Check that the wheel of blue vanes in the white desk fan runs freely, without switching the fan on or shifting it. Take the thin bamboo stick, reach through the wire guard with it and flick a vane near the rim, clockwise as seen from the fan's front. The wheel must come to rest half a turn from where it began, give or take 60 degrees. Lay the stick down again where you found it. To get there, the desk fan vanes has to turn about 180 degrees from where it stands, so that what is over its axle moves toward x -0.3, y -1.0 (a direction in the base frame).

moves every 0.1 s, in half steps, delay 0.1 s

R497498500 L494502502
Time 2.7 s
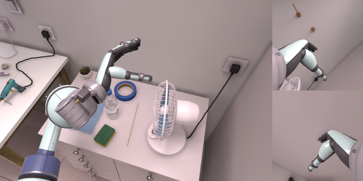C552 R549645216545503589589497455096t515488623i521606624m504606625r487607622e499707132 L502590345596505527525522406096t515512623i521394624m504394625r487393622e422654349

L493500500m500502500
Li498500500m500519499r500511501
Li496500500m500544485r500542494
Li495500500m502555462r502563467
Lm502541456r503551448
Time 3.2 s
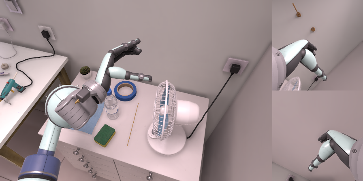C552 R549645216545503589589497455096t515488623i521606624m504606625r487607622e499707132 L502590345596505527525522406086t515512623i518395624m504428617r487423620e422654349

Li498500500m502517469r503523456
Lr501503477
Lm500501494r500500492
Li499500500m500500496r500499496
L494508502504504502500t500497501i500504501
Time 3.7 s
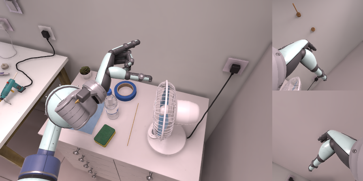C552 R549645216545503589589497455096t515488623i521606624m504606625r487607622e499707132 L502590345596505527525522406072t515512623i515395624m506457577r490460567e422654349

L491522502509510506500t500493501i500507501r500500499
L488544507514516512500t500490501i500509501
L482564513519520516500t500489500i500510500
L478574514521522519500t500491499i500510496
L475576513523522521500t500491494i500510491
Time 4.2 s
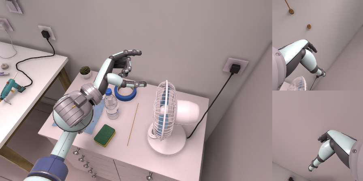C552 R550645216545503589589498455096t515488623i521606624m504606625r487607622e499707132 L500602346598512515510535407053t515500624i515408625m506456575r490460566e432675345

L475574513524522519500t500490488i500510487e491600454
L477574512524524519500t501489484i501509486e481590454
L478576514523524521500t500490488i500505492
L479574515523524521500t500495493i500503496e466562460
L479576513523524521500t500496498i500503499e456552463
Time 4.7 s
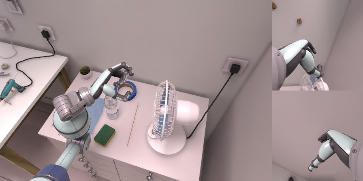C552 R550645216545503589589497455096t515488623i521606624m504606625r487607622e499707132 L494623349596529499483553417030t516484608i516422608m506456575r490460566e430702333

L478576511523522521500m500500499e457544465
L479576513523522521500t500491498i501509497m500500497r500499498
L479574513523524521500t500498499i500502499m500500499r500499500
L481576514523524521500t501493498i501506498m500500498r500500498
L481576511523524521500t500504501i499496502m500500502r500501501
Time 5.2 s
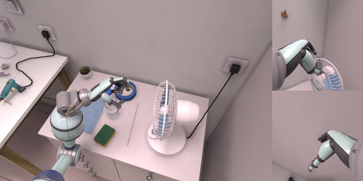C552 R550645216545503589589497455096t515488623i521606624m504606625r487607622e499707132 L489644352587548487456563436020t516478605i517429606m506456573r490459565e419713324

L481576511523524521500
L481576511523524521500
L481576511523524521500
L481576511524524522500
L483576510524524522500
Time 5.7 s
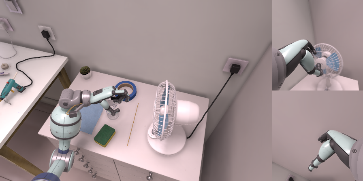C552 R549645216545503589589497455096t515488623i521606624m504606625r487607622e499707132 L484665354573566481433563462025t516481606i516425608m506456575r490460566e411718319

L483576510523524521500
L482576509523524521500
L482576509523524521500
L483576510523524521500
L483576510523522521500
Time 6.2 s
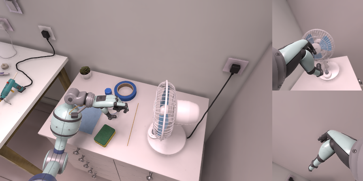C552 R549645216545503589589497455096t515488623i521606624m504606625r487607622e499707132 L480686357555582483416554491025t516481606i516425608m506456575r490460566e404718317

L482576509523522521500
L482576509523524521500
L483568507521522519500e496494508
L486550505516516515500
L492530503509510508500
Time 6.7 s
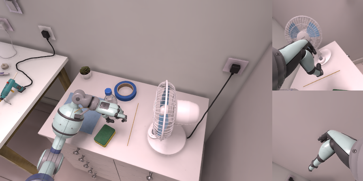C552 R549645216545503589589497455096t515488623i521606624m504606625r487607622e499707132 L475706359536593491409537518025t516481606i516425608m506456575r490460566e399716316

L496510501
hold
hold
hold
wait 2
L497498500
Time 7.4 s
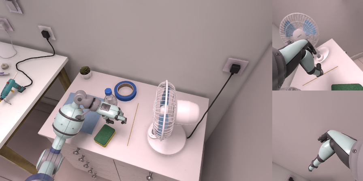C552 R550645216545503589589497455096t515488623i521606624m504606625r487607622e499707132 L474708359534594492409535522025t516481606i516425608m506456575r490460566e398716316

hold
hold
L506518498503500508500t500498500i500502500
L515540497505500514500t501495500i501506500
L527566493507498522500t501492500i501509500
L534584492506498528500t501490500i501505500
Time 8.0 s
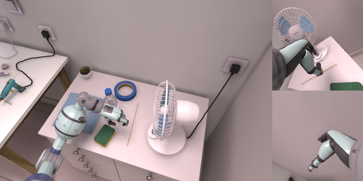C552 R549645216545503589589497455096t515488623i521606624m504606625r487607622e499707132 L477714359527596494407528522020t517478606i517429608m506456575r490460566e398716316

L538594492508500531500i501505500
L537590493508500528500t500500499i500502499
L531576495508498524500t500498497i501510496m500500497r500499498
L522552496505498516500t500504500i500502500m500501500r500500501
L509526496502500509500t500500501i500501501r500500501
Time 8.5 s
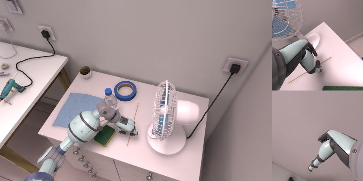C552 R550645216545503589589498455096t515488623i521606624m504606625r487607622e499707132 L485737358502600501402502522008t517470605i518439606m506456573r490460565e400715318

L500508497t500499501i500501501m500500501r500500501
Lt501490497i502509496m500499498r500499498
Lt500498500i500499500m500499500r500499500
L498500501m500500501r500500501
L500514500
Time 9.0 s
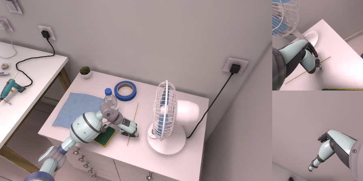C552 R549645216545503589589497455096t515488623i521606624m504606625r487607622e499707132 L486739358499600501403499522003t518466605i519441606m506456573r490459565e401715319

L499530498
L497538500
L497540500
L497530500
L499522498
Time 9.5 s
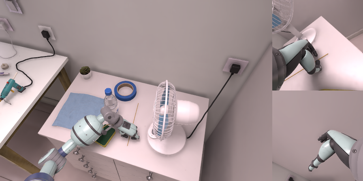C552 R549645216545503589589497455096t515488623i521606624m504606625r487607622e499707132 L486747358499600501402499522007t517469606i518437607m506457574r490460566e401717317

hold
hold
L497508500i499499502
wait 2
L497506500t501500501i499499503
L497504500t501499501i500500502
Lt500495500i500503501
L496504501t500495500i500504501
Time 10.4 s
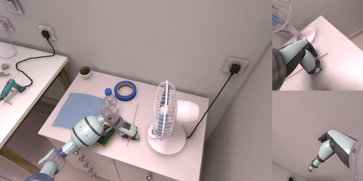C552 R549645216545503589589497455096t515488623i521606624m504606625r487607622e499707132 L487748358500600501403500522006t518469606i518439607m506457574r490460566e401717316

L494504499500500500500
L494504499t500498500i500504500
R496498501 Li501505500
Lt500499500
Lt500498500i500504501
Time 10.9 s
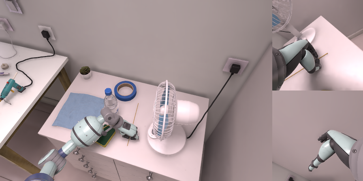C552 R549645216545503589589497455096t515488623i521606624m504606625r487607622e499707132 L486748358501600501403500522000t518463606i519443607m506457574r490460566e401718316

Lt500497500i500504501
Lt500496500
Lt500496500
Lt500499499i500501499r500500499
Lt501497497i501504498m500500498r500500498
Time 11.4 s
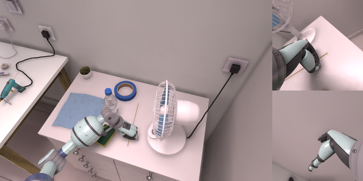C552 R549645216545503589589497455096t515488623i521606624m504606625r487607622e499707132 L487748358501600501403500522000t517461607i519447608m506457574r490460566e401718316

Lt501495496i501506496m500500497r500500497
Lm500500497r500500497
L494498499i501505498m500500497r500500497
L496492498t500497498i501503499m500500497r500500497
L501490487500498500500m500500497r500500497
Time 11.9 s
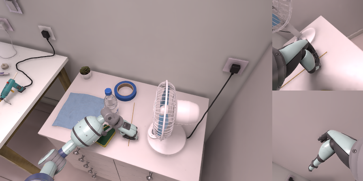C552 R549645216545503589589497455096t515488623i521606624m504606625r487607622e499707132 L486748358500600501403500522000t518461606i519448607m506457571r490460562e401718316

L505494474499494498500m500500497r500499498
L508498457499490498500
L509498449500488500500e511522475
L512498442500486500500
L513498441499486498500
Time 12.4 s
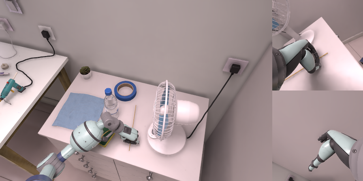C552 R549645216545503589589497455096t515488623i521606624m504606625r487607622e499707132 L488747350500600501401500516000t518461606i520448607m506457567r490459560e399721311

L512498442499488498500
L510498446500488500500
L505502466500492500500
L501506487
hold
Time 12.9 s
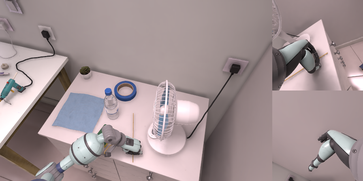C552 R549645216545503589589497455096t515488623i521606624m504606625r487607622e499707132 L491747336500600501400500505000t518461606i520448607m506457567r490459560e398725304

hold
hold
Li500502499
Lt500499500i500501500
Lt500501500i500499500
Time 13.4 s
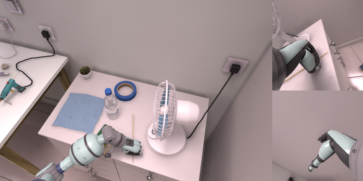C552 R549645216545503589589497455096t515488623i521606624m504606625r487607622e499707132 L491748336500600501400500505000t518461606i520448607m506457567r490459560e398725303

hold
Lt500501500i500498500
Lt500504500i499494500m500500503r500501503
Lt500507500i499491500m500500505r500501504
Li498492500m500500506r500501505
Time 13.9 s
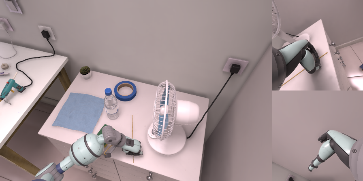C552 R549645216545503589589497455096t515488623i521606624m504606625r487607622e499707132 L491748336500600501400500505000t518463606i520445607m506457567r490459560e398725303

hold
Lt499501500r500500502
Lm500500501r500500501
L497490500m500500501
L498480504
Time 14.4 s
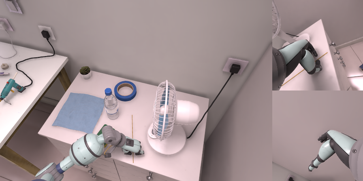C552 R549645216545503589589497455096t515488623i521606624m504606625r487607622e499707132 L491748336500600501400500505007t518469606i518437608m506457573r490460565e398725303

L498468528
L500462557
L498470576500498500500
L500482582500496500500
L499490583500496500500e542478544
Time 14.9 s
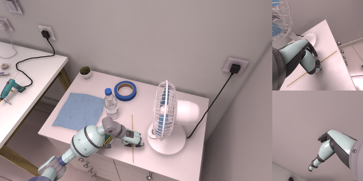C552 R549645216545503589589497455096t515488623i521606624m504606625r487607622e499707132 L492741346500600501400500505007t517469606i518437608m506457574r490460566e401721311

L499492580500496500500e542478541
L498494566
L500494547
L497496527502498499500
hold
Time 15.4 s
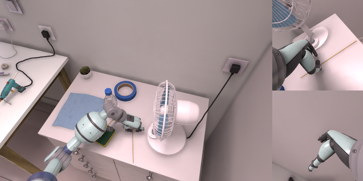C552 R549645216545503589589497455096t515488623i521606624m504606625r487607622e499707132 L492739365500600500400500502007t517469606i518437608m506457574r490460566e407716319

hold
hold
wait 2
L498500497
hold
hold
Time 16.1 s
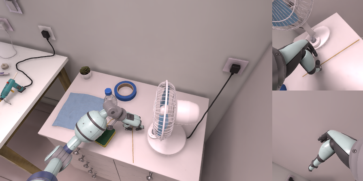C552 R549645216545503589589497455096t515488623i521606624m504606625r487607622e499707132 L492739366501600501400501501007t517469606i518437608m506457574r490460566e407716319

hold
L495514496498496501500
L491530494498494501500
L490538493498494501500
L491536494500496500500
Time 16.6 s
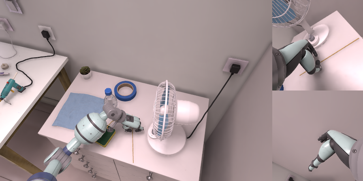C552 R549645216545503589589497455096t515488623i521606624m504606625r487607622e499707132 L491743365500600500400500499007t517469606i518437608m506457574r490460566e406717318

L495530496
L496522498
L497510500
Li500500501
hold
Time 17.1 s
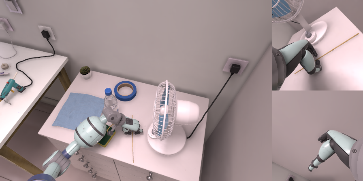C552 R549645216545503589589497455096t515488623i521606624m504606625r487607622e499707132 L491748364500600500400500497007t517469606i518437607m506457574r490460566e405719315

hold
Lt500497500i500502501
Lt500495500i500504501
hold
Li500504501
Li500504501
L494506499500500503500t500499500
Lt500499500i500504500
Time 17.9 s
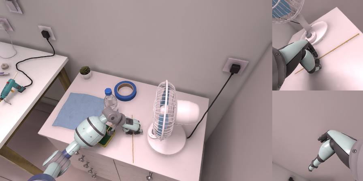C552 R549645216545503589589498455096t515488623i521606624m504606625r487607622e499707132 L491748364501600500400501497000t517464606i518441607m506457574r490460566e405719315

Lt500498500i500504500
Lt500497500i500504500
Li500504501
L496506498t500497500
Lt500501500i500499501
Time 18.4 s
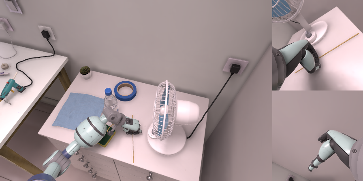C552 R549645216545503589589497455096t515488623i521606624m504606625r487607622e499707132 L491748364500600500400500497000t517461606i519446607m506457574r490460566e405719315

Lt500499498i500501499
Lt501496497i501503498m500500497r500500498
Lt501497498r500500497
Lt501496498m500500497
L496502498i500504499m500500497r500500497
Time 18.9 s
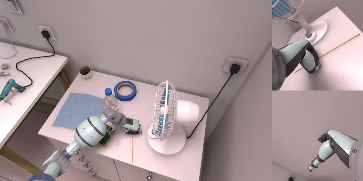C552 R549645216545503589589497455096t515488623i521606624m504606625r487607622e499707132 L491748364500600500400500497000t518461606i519447606m506457572r490460564e405719315

L496494498t500495498m500500497r500500497
L496486498t501495498m500500497
L497480500t501494497m500500497r500500497
L497474500
L497470500i501504498m500500497r500499497
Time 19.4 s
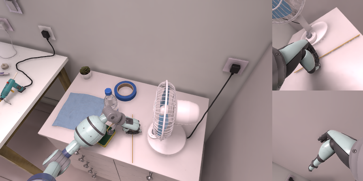C552 R549645216545503589589497455096t515488623i521606624m504606625r487607622e499707132 L490746364499600500400499497000t517461606i519447607m507457567r490460560e405719316

L497464500
L497456500
L497462500m500499498r500499499
L499480498
hold
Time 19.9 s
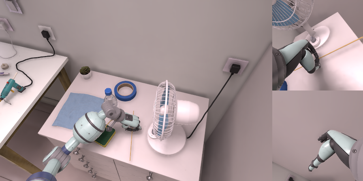C552 R549645216545503589589497455096t515488623i521606624m504606625r487607622e499707132 L490737364499600500400499497000t517461606i519447607m507456564r490459557e405716319

Lm500499499r499499499
hold
L500488503503498498500
L502466509509498496500
L503438515518498491500
L505412521527496490500
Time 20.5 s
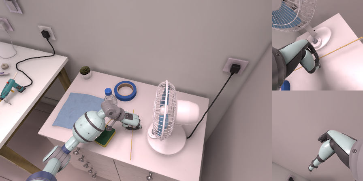C552 R549645216545503589589497455096t515488623i521606624m504606625r487607622e499707132 L491734365501600503400501496000t517461606i519447607m507455562r489457555e405716320

L507396522533494488500e519482523
L507392522534494485500
L507390520534496485500
L505392516535496487500
L504394512537494486500
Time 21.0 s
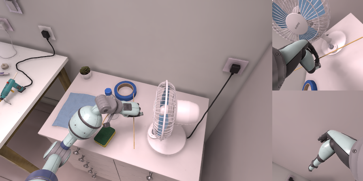C552 R549645216545503589589497455096t515488623i521606624m504606625r487607622e499707132 L493708372511594531401513494000t517461606i519447607m507455562r489457555e406712324

L504396509535494484500
L503396508537494486500
L502400506535494487500
L502402503535496487500
L503404500537496486500
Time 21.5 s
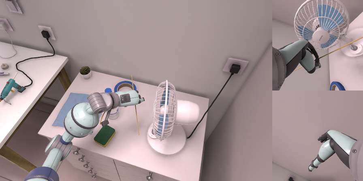C552 R549645216545503589589497455096t515488623i521606624m504606625r487607622e499707132 L495680376518577561404527495000t517461606i519447607m507455562r489457555e409706329

L500408497537494486500
L499412496535494484500
L499416496535496484500
L500418493537496486500
L500422490535494487500
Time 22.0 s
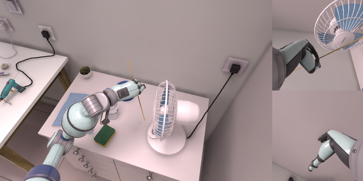C552 R549645216545503589589497455096t515488623i521606624m504606625r487607622e499707132 L496655376524551583408540502000t517461606i519447607m507455562r489457555e411702333

L500424490537494486500
L500430490537494486500
L500434490537494486500
L500434490535496484500
L502440489535496487500
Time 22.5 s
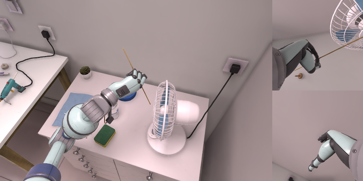C552 R549645216545503589589497455096t515488623i521606624m504606625r487607622e499707132 L497634374522518596413549511000t517461606i519447607m507455562r489457555e413699335

L502442489537494486500
L502446489537494486500
L501456492531496488500
L501468494525498489500
L499480496517498493500
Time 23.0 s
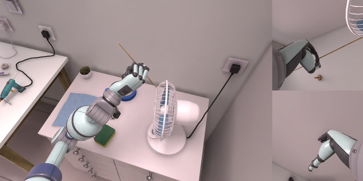C552 R549645216545503589589497455096t515488623i521606624m504606625r487607622e499707132 L499619372518485597419553523000t517461606i519447607m507455562r489457555e416700335

hold
hold
hold
hold
L494498502
L492498503
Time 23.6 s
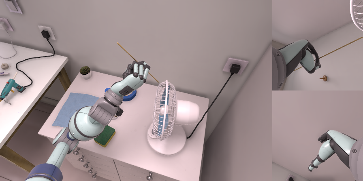C552 R549645216545503589589497455096t515488623i521606624m504606625r487607622e499707132 L499616371516477596420554526000t517461606i519447607m507455562r489457555e417701334

hold
L494500502
hold
hold
L498506507500500503500
L499514513498500504500
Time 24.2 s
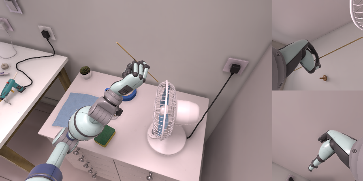C552 R549645216545503589589497455096t515488623i521606624m504606625r487607622e499707132 L499616372517477596420554526000t517461606i519447607m507455562r489457555e417701334

L501514512
L502514506
L505514504500500500500
L507518502
L511522505
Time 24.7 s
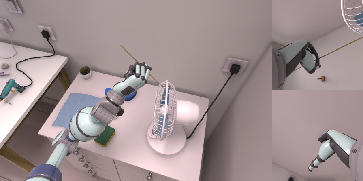C552 R549645216545503589589497455096t515488623i521606624m504606625r487607622e499707132 L501620374517478596419552526000t517461606i519447607m507455562r489457555e416702333

L514528505
L520538507
L525548511
L530554510
L530554510
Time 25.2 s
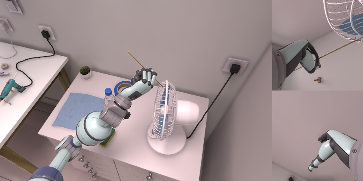C552 R549645216545503589589497455096t515488623i521606624m504606625r487607622e499707132 L507631376517478596419552526000t517461606i519447607m507455562r489457555e419708329

L527554510
L527552510
L523544508
L516530505
L505514504
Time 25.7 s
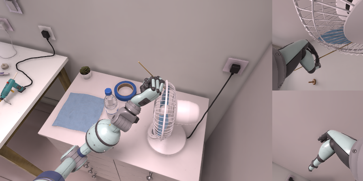C552 R549645216545503589589497455096t515488623i521606624m504606625r487607622e499707132 L515644378517478596419552526000t517461606i519447607m507455562r489457555e424717320

hold
hold
hold
hold
L483488520472518493500e478460544
L471478538445536486500e447426576
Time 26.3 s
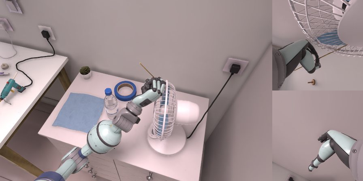C552 R550645216545503589589498455096t515488623i521606624m504606625r487607622e499707132 L515645379518480596419553526000t517461606i519447607m507455562r489457555e425718319

L468476548434544484500
L480498547438542486500
L491512546442542488500
L499520543442542488500
L502522530443538487500
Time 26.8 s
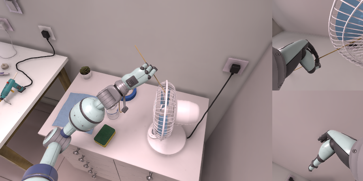C552 R550645216545503589589497455096t515488623i521606624m504606625r487607622e499707132 L512645390553525581437575518000t517461606i519447607m507455562r489457555e408700334

L505526521445534486500
L508528514448530486500
L488512541460520490500
L454484583479504495500e489436523
L428460612492494496500e507450520
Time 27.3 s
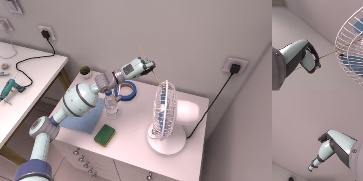C552 R550645216545503589589498455096t515488623i521606624m504606625r487607622e499707132 L513650398574546549448586498000t517461606i519447607m507455562r489457555e398685339

L420454621496490495500e526466518
L428460608499490496500e534472520
L459476560
hold
hold
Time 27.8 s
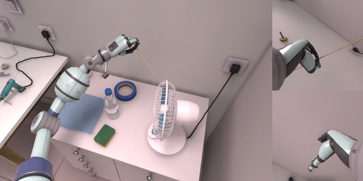C552 R549645216545503589589497455096t515488623i521606624m504606625r487607622e499707132 L498642421572545553451587493000t517461606i519447607m507455562r489457555e400679342

L498498497
hold
hold
L495496494502496506500
L491492487507492512500
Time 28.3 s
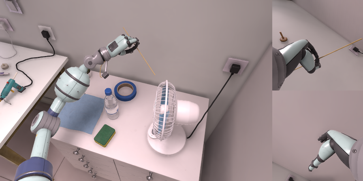C552 R549645216545503589589497455096t515488623i521606624m504606625r487607622e499707132 L498642421572545553450587493000t517461606i519447607m507455562r489457555e400679342

L489486478513488518500
L485486473515484521500
L487484472517482523500
L490484473518482524500
L497482472518482524500
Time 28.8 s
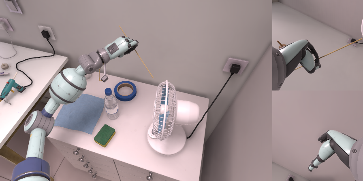C552 R549645216545503589589497455096t515488623i521606624m504606625r487607622e499707132 L495639416555549568436577496000t517461606i519447607m507455562r489457555e395677342

L505480474516480525500
L515478474516480525500
L525478474518480524500
L531480475519482526500
L532480476518482524500
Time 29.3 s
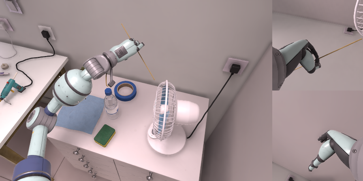C552 R549645216545503589589497455096t515488623i521606624m504606625r487607622e499707132 L498634409530547583421561494000t517461606i519447607m507455562r489457555e398673344

L526484481514484519500
L518488484509488513500
L507494492505494506500
hold
hold
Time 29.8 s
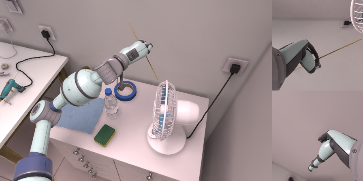C552 R549645216545503589589498455096t515488623i521606624m504606625r487607622e499707132 L503631406515542589415551490000t517461606i519447607m507455562r489457555e404665347

hold
hold
hold
L499498498t502494497
hold
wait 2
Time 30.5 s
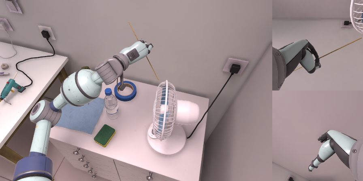C552 R549645216545503589589497455096t515488623i521606624m504606625r487607622e499707132 L504631406515542589415551490000t518461606i519447607m507455562r489457555e404665347

L497500500498502501500
L497502500496504501500
L499506498
L502510496
L505514494
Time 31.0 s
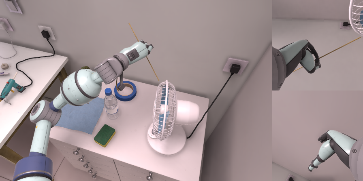C552 R549645216545503589589497455096t515488623i521606624m504606625r487607622e499707132 L504632406516544588414550491000t518461606i519447607m507455562r489457555e404665347

L508516491
L509522488
L512528486e508482504
L517536483e511482505
L522544479e512478506
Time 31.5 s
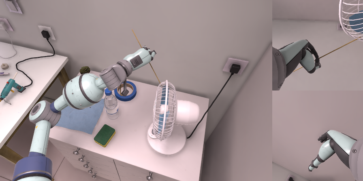C552 R549645216545503589589497455096t515488623i521606624m504606625r487607622e499707132 L507639403516544588414551491000t518461606i519447607m507455562r489457555e404666346

L525550477e515480507
L527554475
L525548477
L523550478
L519540481
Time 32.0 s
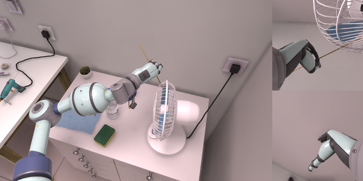C552 R549645216545503589589497455096t515488623i521606624m504606625r487607622e499707132 L515652397516544589414551491000t518461606i519447607m507455562r489457555e404665347

L512528486
L504514492
hold
L497498500
hold
L495498504493502498500
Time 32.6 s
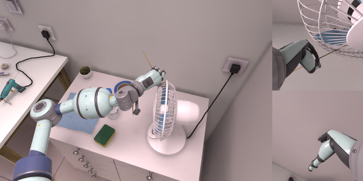C552 R549645216545503589589497455096t515488623i521606624m504606625r487607622e499707132 L518657395516544589414551491000t518461606i519447607m507455562r489457555e405664347

L485498523469510485500
L473498545443518473500
L471506551432520465500
L476520545431518464500
L479526543436516467500
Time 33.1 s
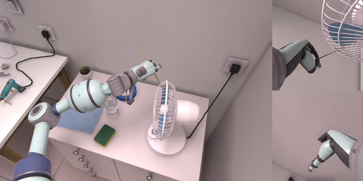C552 R549645216545503589589497455096t515488623i521606624m504606625r487607622e499707132 L515659402534566567422559481000t518461606i519447607m507455562r489457555e402669346

L475524548444514471500e506480505
L449508579465506479500
L414486620485496489500
L406476626495494496500
L443484574
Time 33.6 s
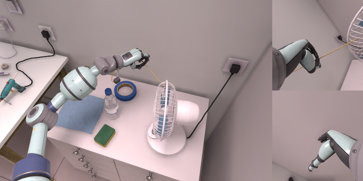C552 R549645216545503589589498455096t515488623i521606624m504606625r487607622e499707132 L504663420554577535434564462000t518461606i520447607m507455562r489457555e400669345

L481492524
L497498500501498502500
hold
hold
hold
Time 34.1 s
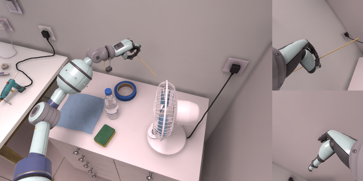C552 R550645216545503589589498455096t515488623i521606624m504606625r487607622e499707132 L497661429553577536434564460000t518461606i520447607m507455562r489457555e402667346

L494510482499502506500
L490524460498506511500
L485540439497510520500
L480550425495514524500e474506492
L478556419495514526500
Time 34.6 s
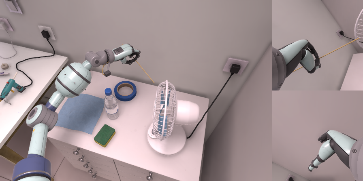C552 R550645216545503589589498455096t515488623i521606624m504606625r487607622e499707132 L495667422548581533428558462000t518461606i520447607m507455562r489457555e399671344

L477558415495514526500
L479556414495514526500e486516491
L479554417495516526500e495518494
L480556418495516526500
L480558418496514528500
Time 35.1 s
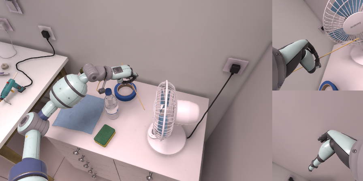C552 R549645216545503589589497455096t515488623i521606624m504606625r487607622e499707132 L490682400531592525412538471000t518461606i520447607m507455562r489457555e389677339

L481560420494514529500e500508497
L484562425494516529500e508508501
L496572444494516529500e518490511
L507582465494516532500e531468525
L517584485494516532500
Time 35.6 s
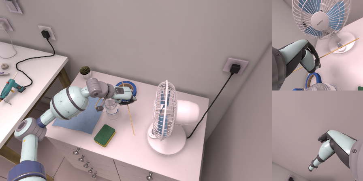C552 R549645216545503589589497455096t515488623i521606624m504606625r487607622e499707132 L486699381509598518402512482000t518461606i520447607m507455562r489457555e386681336

L524590495494516532500e568464539
L527590500495516531500e578460539
L525592504494516529500e581442540
L521596505495512524500
L514594505496508515500
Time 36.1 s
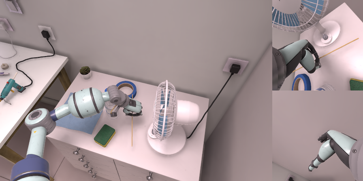C552 R549645216545503589589497455096t515488623i521606624m504606625r487607622e499707132 L492724379482598513402482497000t518461606i520447607m507455562r489457555e398673344

L505574506
L498552507
L494536502e541454512
L494528499500500500500
L494524495
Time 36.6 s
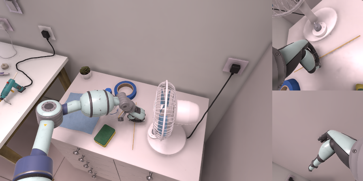C552 R549645216545503589589497455096t515488623i521606624m504606625r487607622e499707132 L494742381476596512403475501000t518461606i520447607m507455562r489457555e408665347

L495514496
L492506496
L489502495
Lt499495497i500503499
L489502495
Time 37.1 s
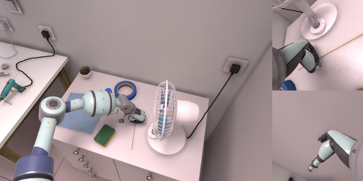C552 R549645216545503589589497455096t515488623i521606624m504606625r487607622e499707132 L495747382476596513403475501000t519460606i520449606m507455562r489457555e412662348

Lt500495498
hold
hold
L488500494
L488498494t500498499i500499500m500500502r501501503
L488496494t500505500i499493501m500501507r501501505
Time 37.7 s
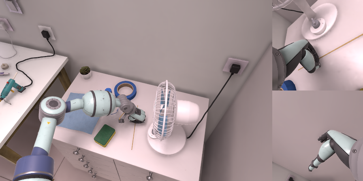C552 R549645216545503589589497455096t515488623i521606624m504606625r487607622e499707132 L495747382476596513403476501000t518460606i519449606m507455562r489457555e412662348

L488494494t500509502i499488502m500501510r501504507
L491486492t499509502i498488502m500501508r500502507
L493478490t499505500i498489502m500500505r500501506
L495468489i499496501m500500503
L494456482499502498500t500501499i500499500
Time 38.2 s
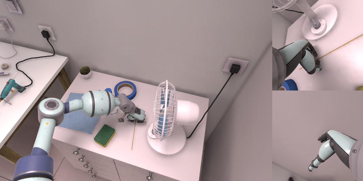C552 R550645216545503589589497455096t515488623i521606624m504606625r487607622e499707132 L494744382475596512403475500008t517469607i517435608m507456573r490460565e410663348

L489440461499502496500t500505501i500498500e475538489
L481426444500502490500t500508501i499494499
L475428449499502478500t500508500i499493500
L468440464498504470500
L467446472497506462500
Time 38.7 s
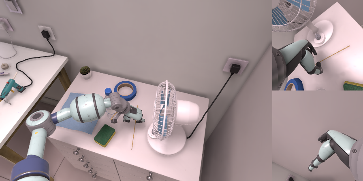C552 R549645216545503589589497455096t515488623i521606624m504606625r487607622e499707132 L490728373486598513401486502019t517477607i517429608m507456574r490460566e397677342

L468448474497506462500
L468450476497504462500
L469452478498504464500
L474460482498504470500
L482472486497504480500
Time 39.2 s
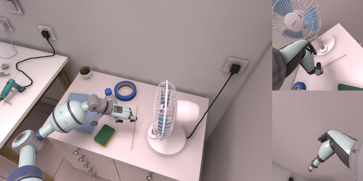C552 R549645216545503589589497455096t515488623i521606624m504606625r487607622e499707132 L484715366520597512402519506021t517478606i517428608m507456574r490460566e381693328

L490484493499502488500
hold
L497498500499500498500
hold
hold
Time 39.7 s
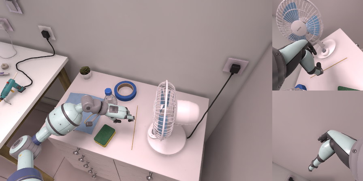C552 R549645216545503589589497455096t515488623i521606624m504606625r487607622e499707132 L482713365528596511404527507021t517478606i517428608m507456574r490460566e378697323

hold
hold
hold
hold
hold
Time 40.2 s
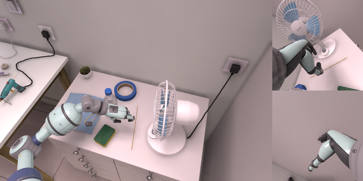C552 R549645216545503589589497455096t515488623i521606624m504606625r487607622e499707132 L482713365527596511404527507021t517478606i517428608m507456574r490460566e378697323

hold
hold
hold
hold
hold
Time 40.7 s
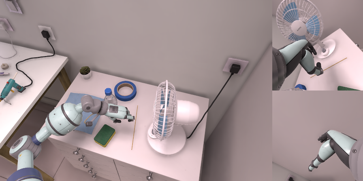C552 R549645216545503589589497455096t515488623i521606624m504606625r487607622e499707132 L482713365527596511404527507021t517478606i517428608m507456574r490460566e378697323

done
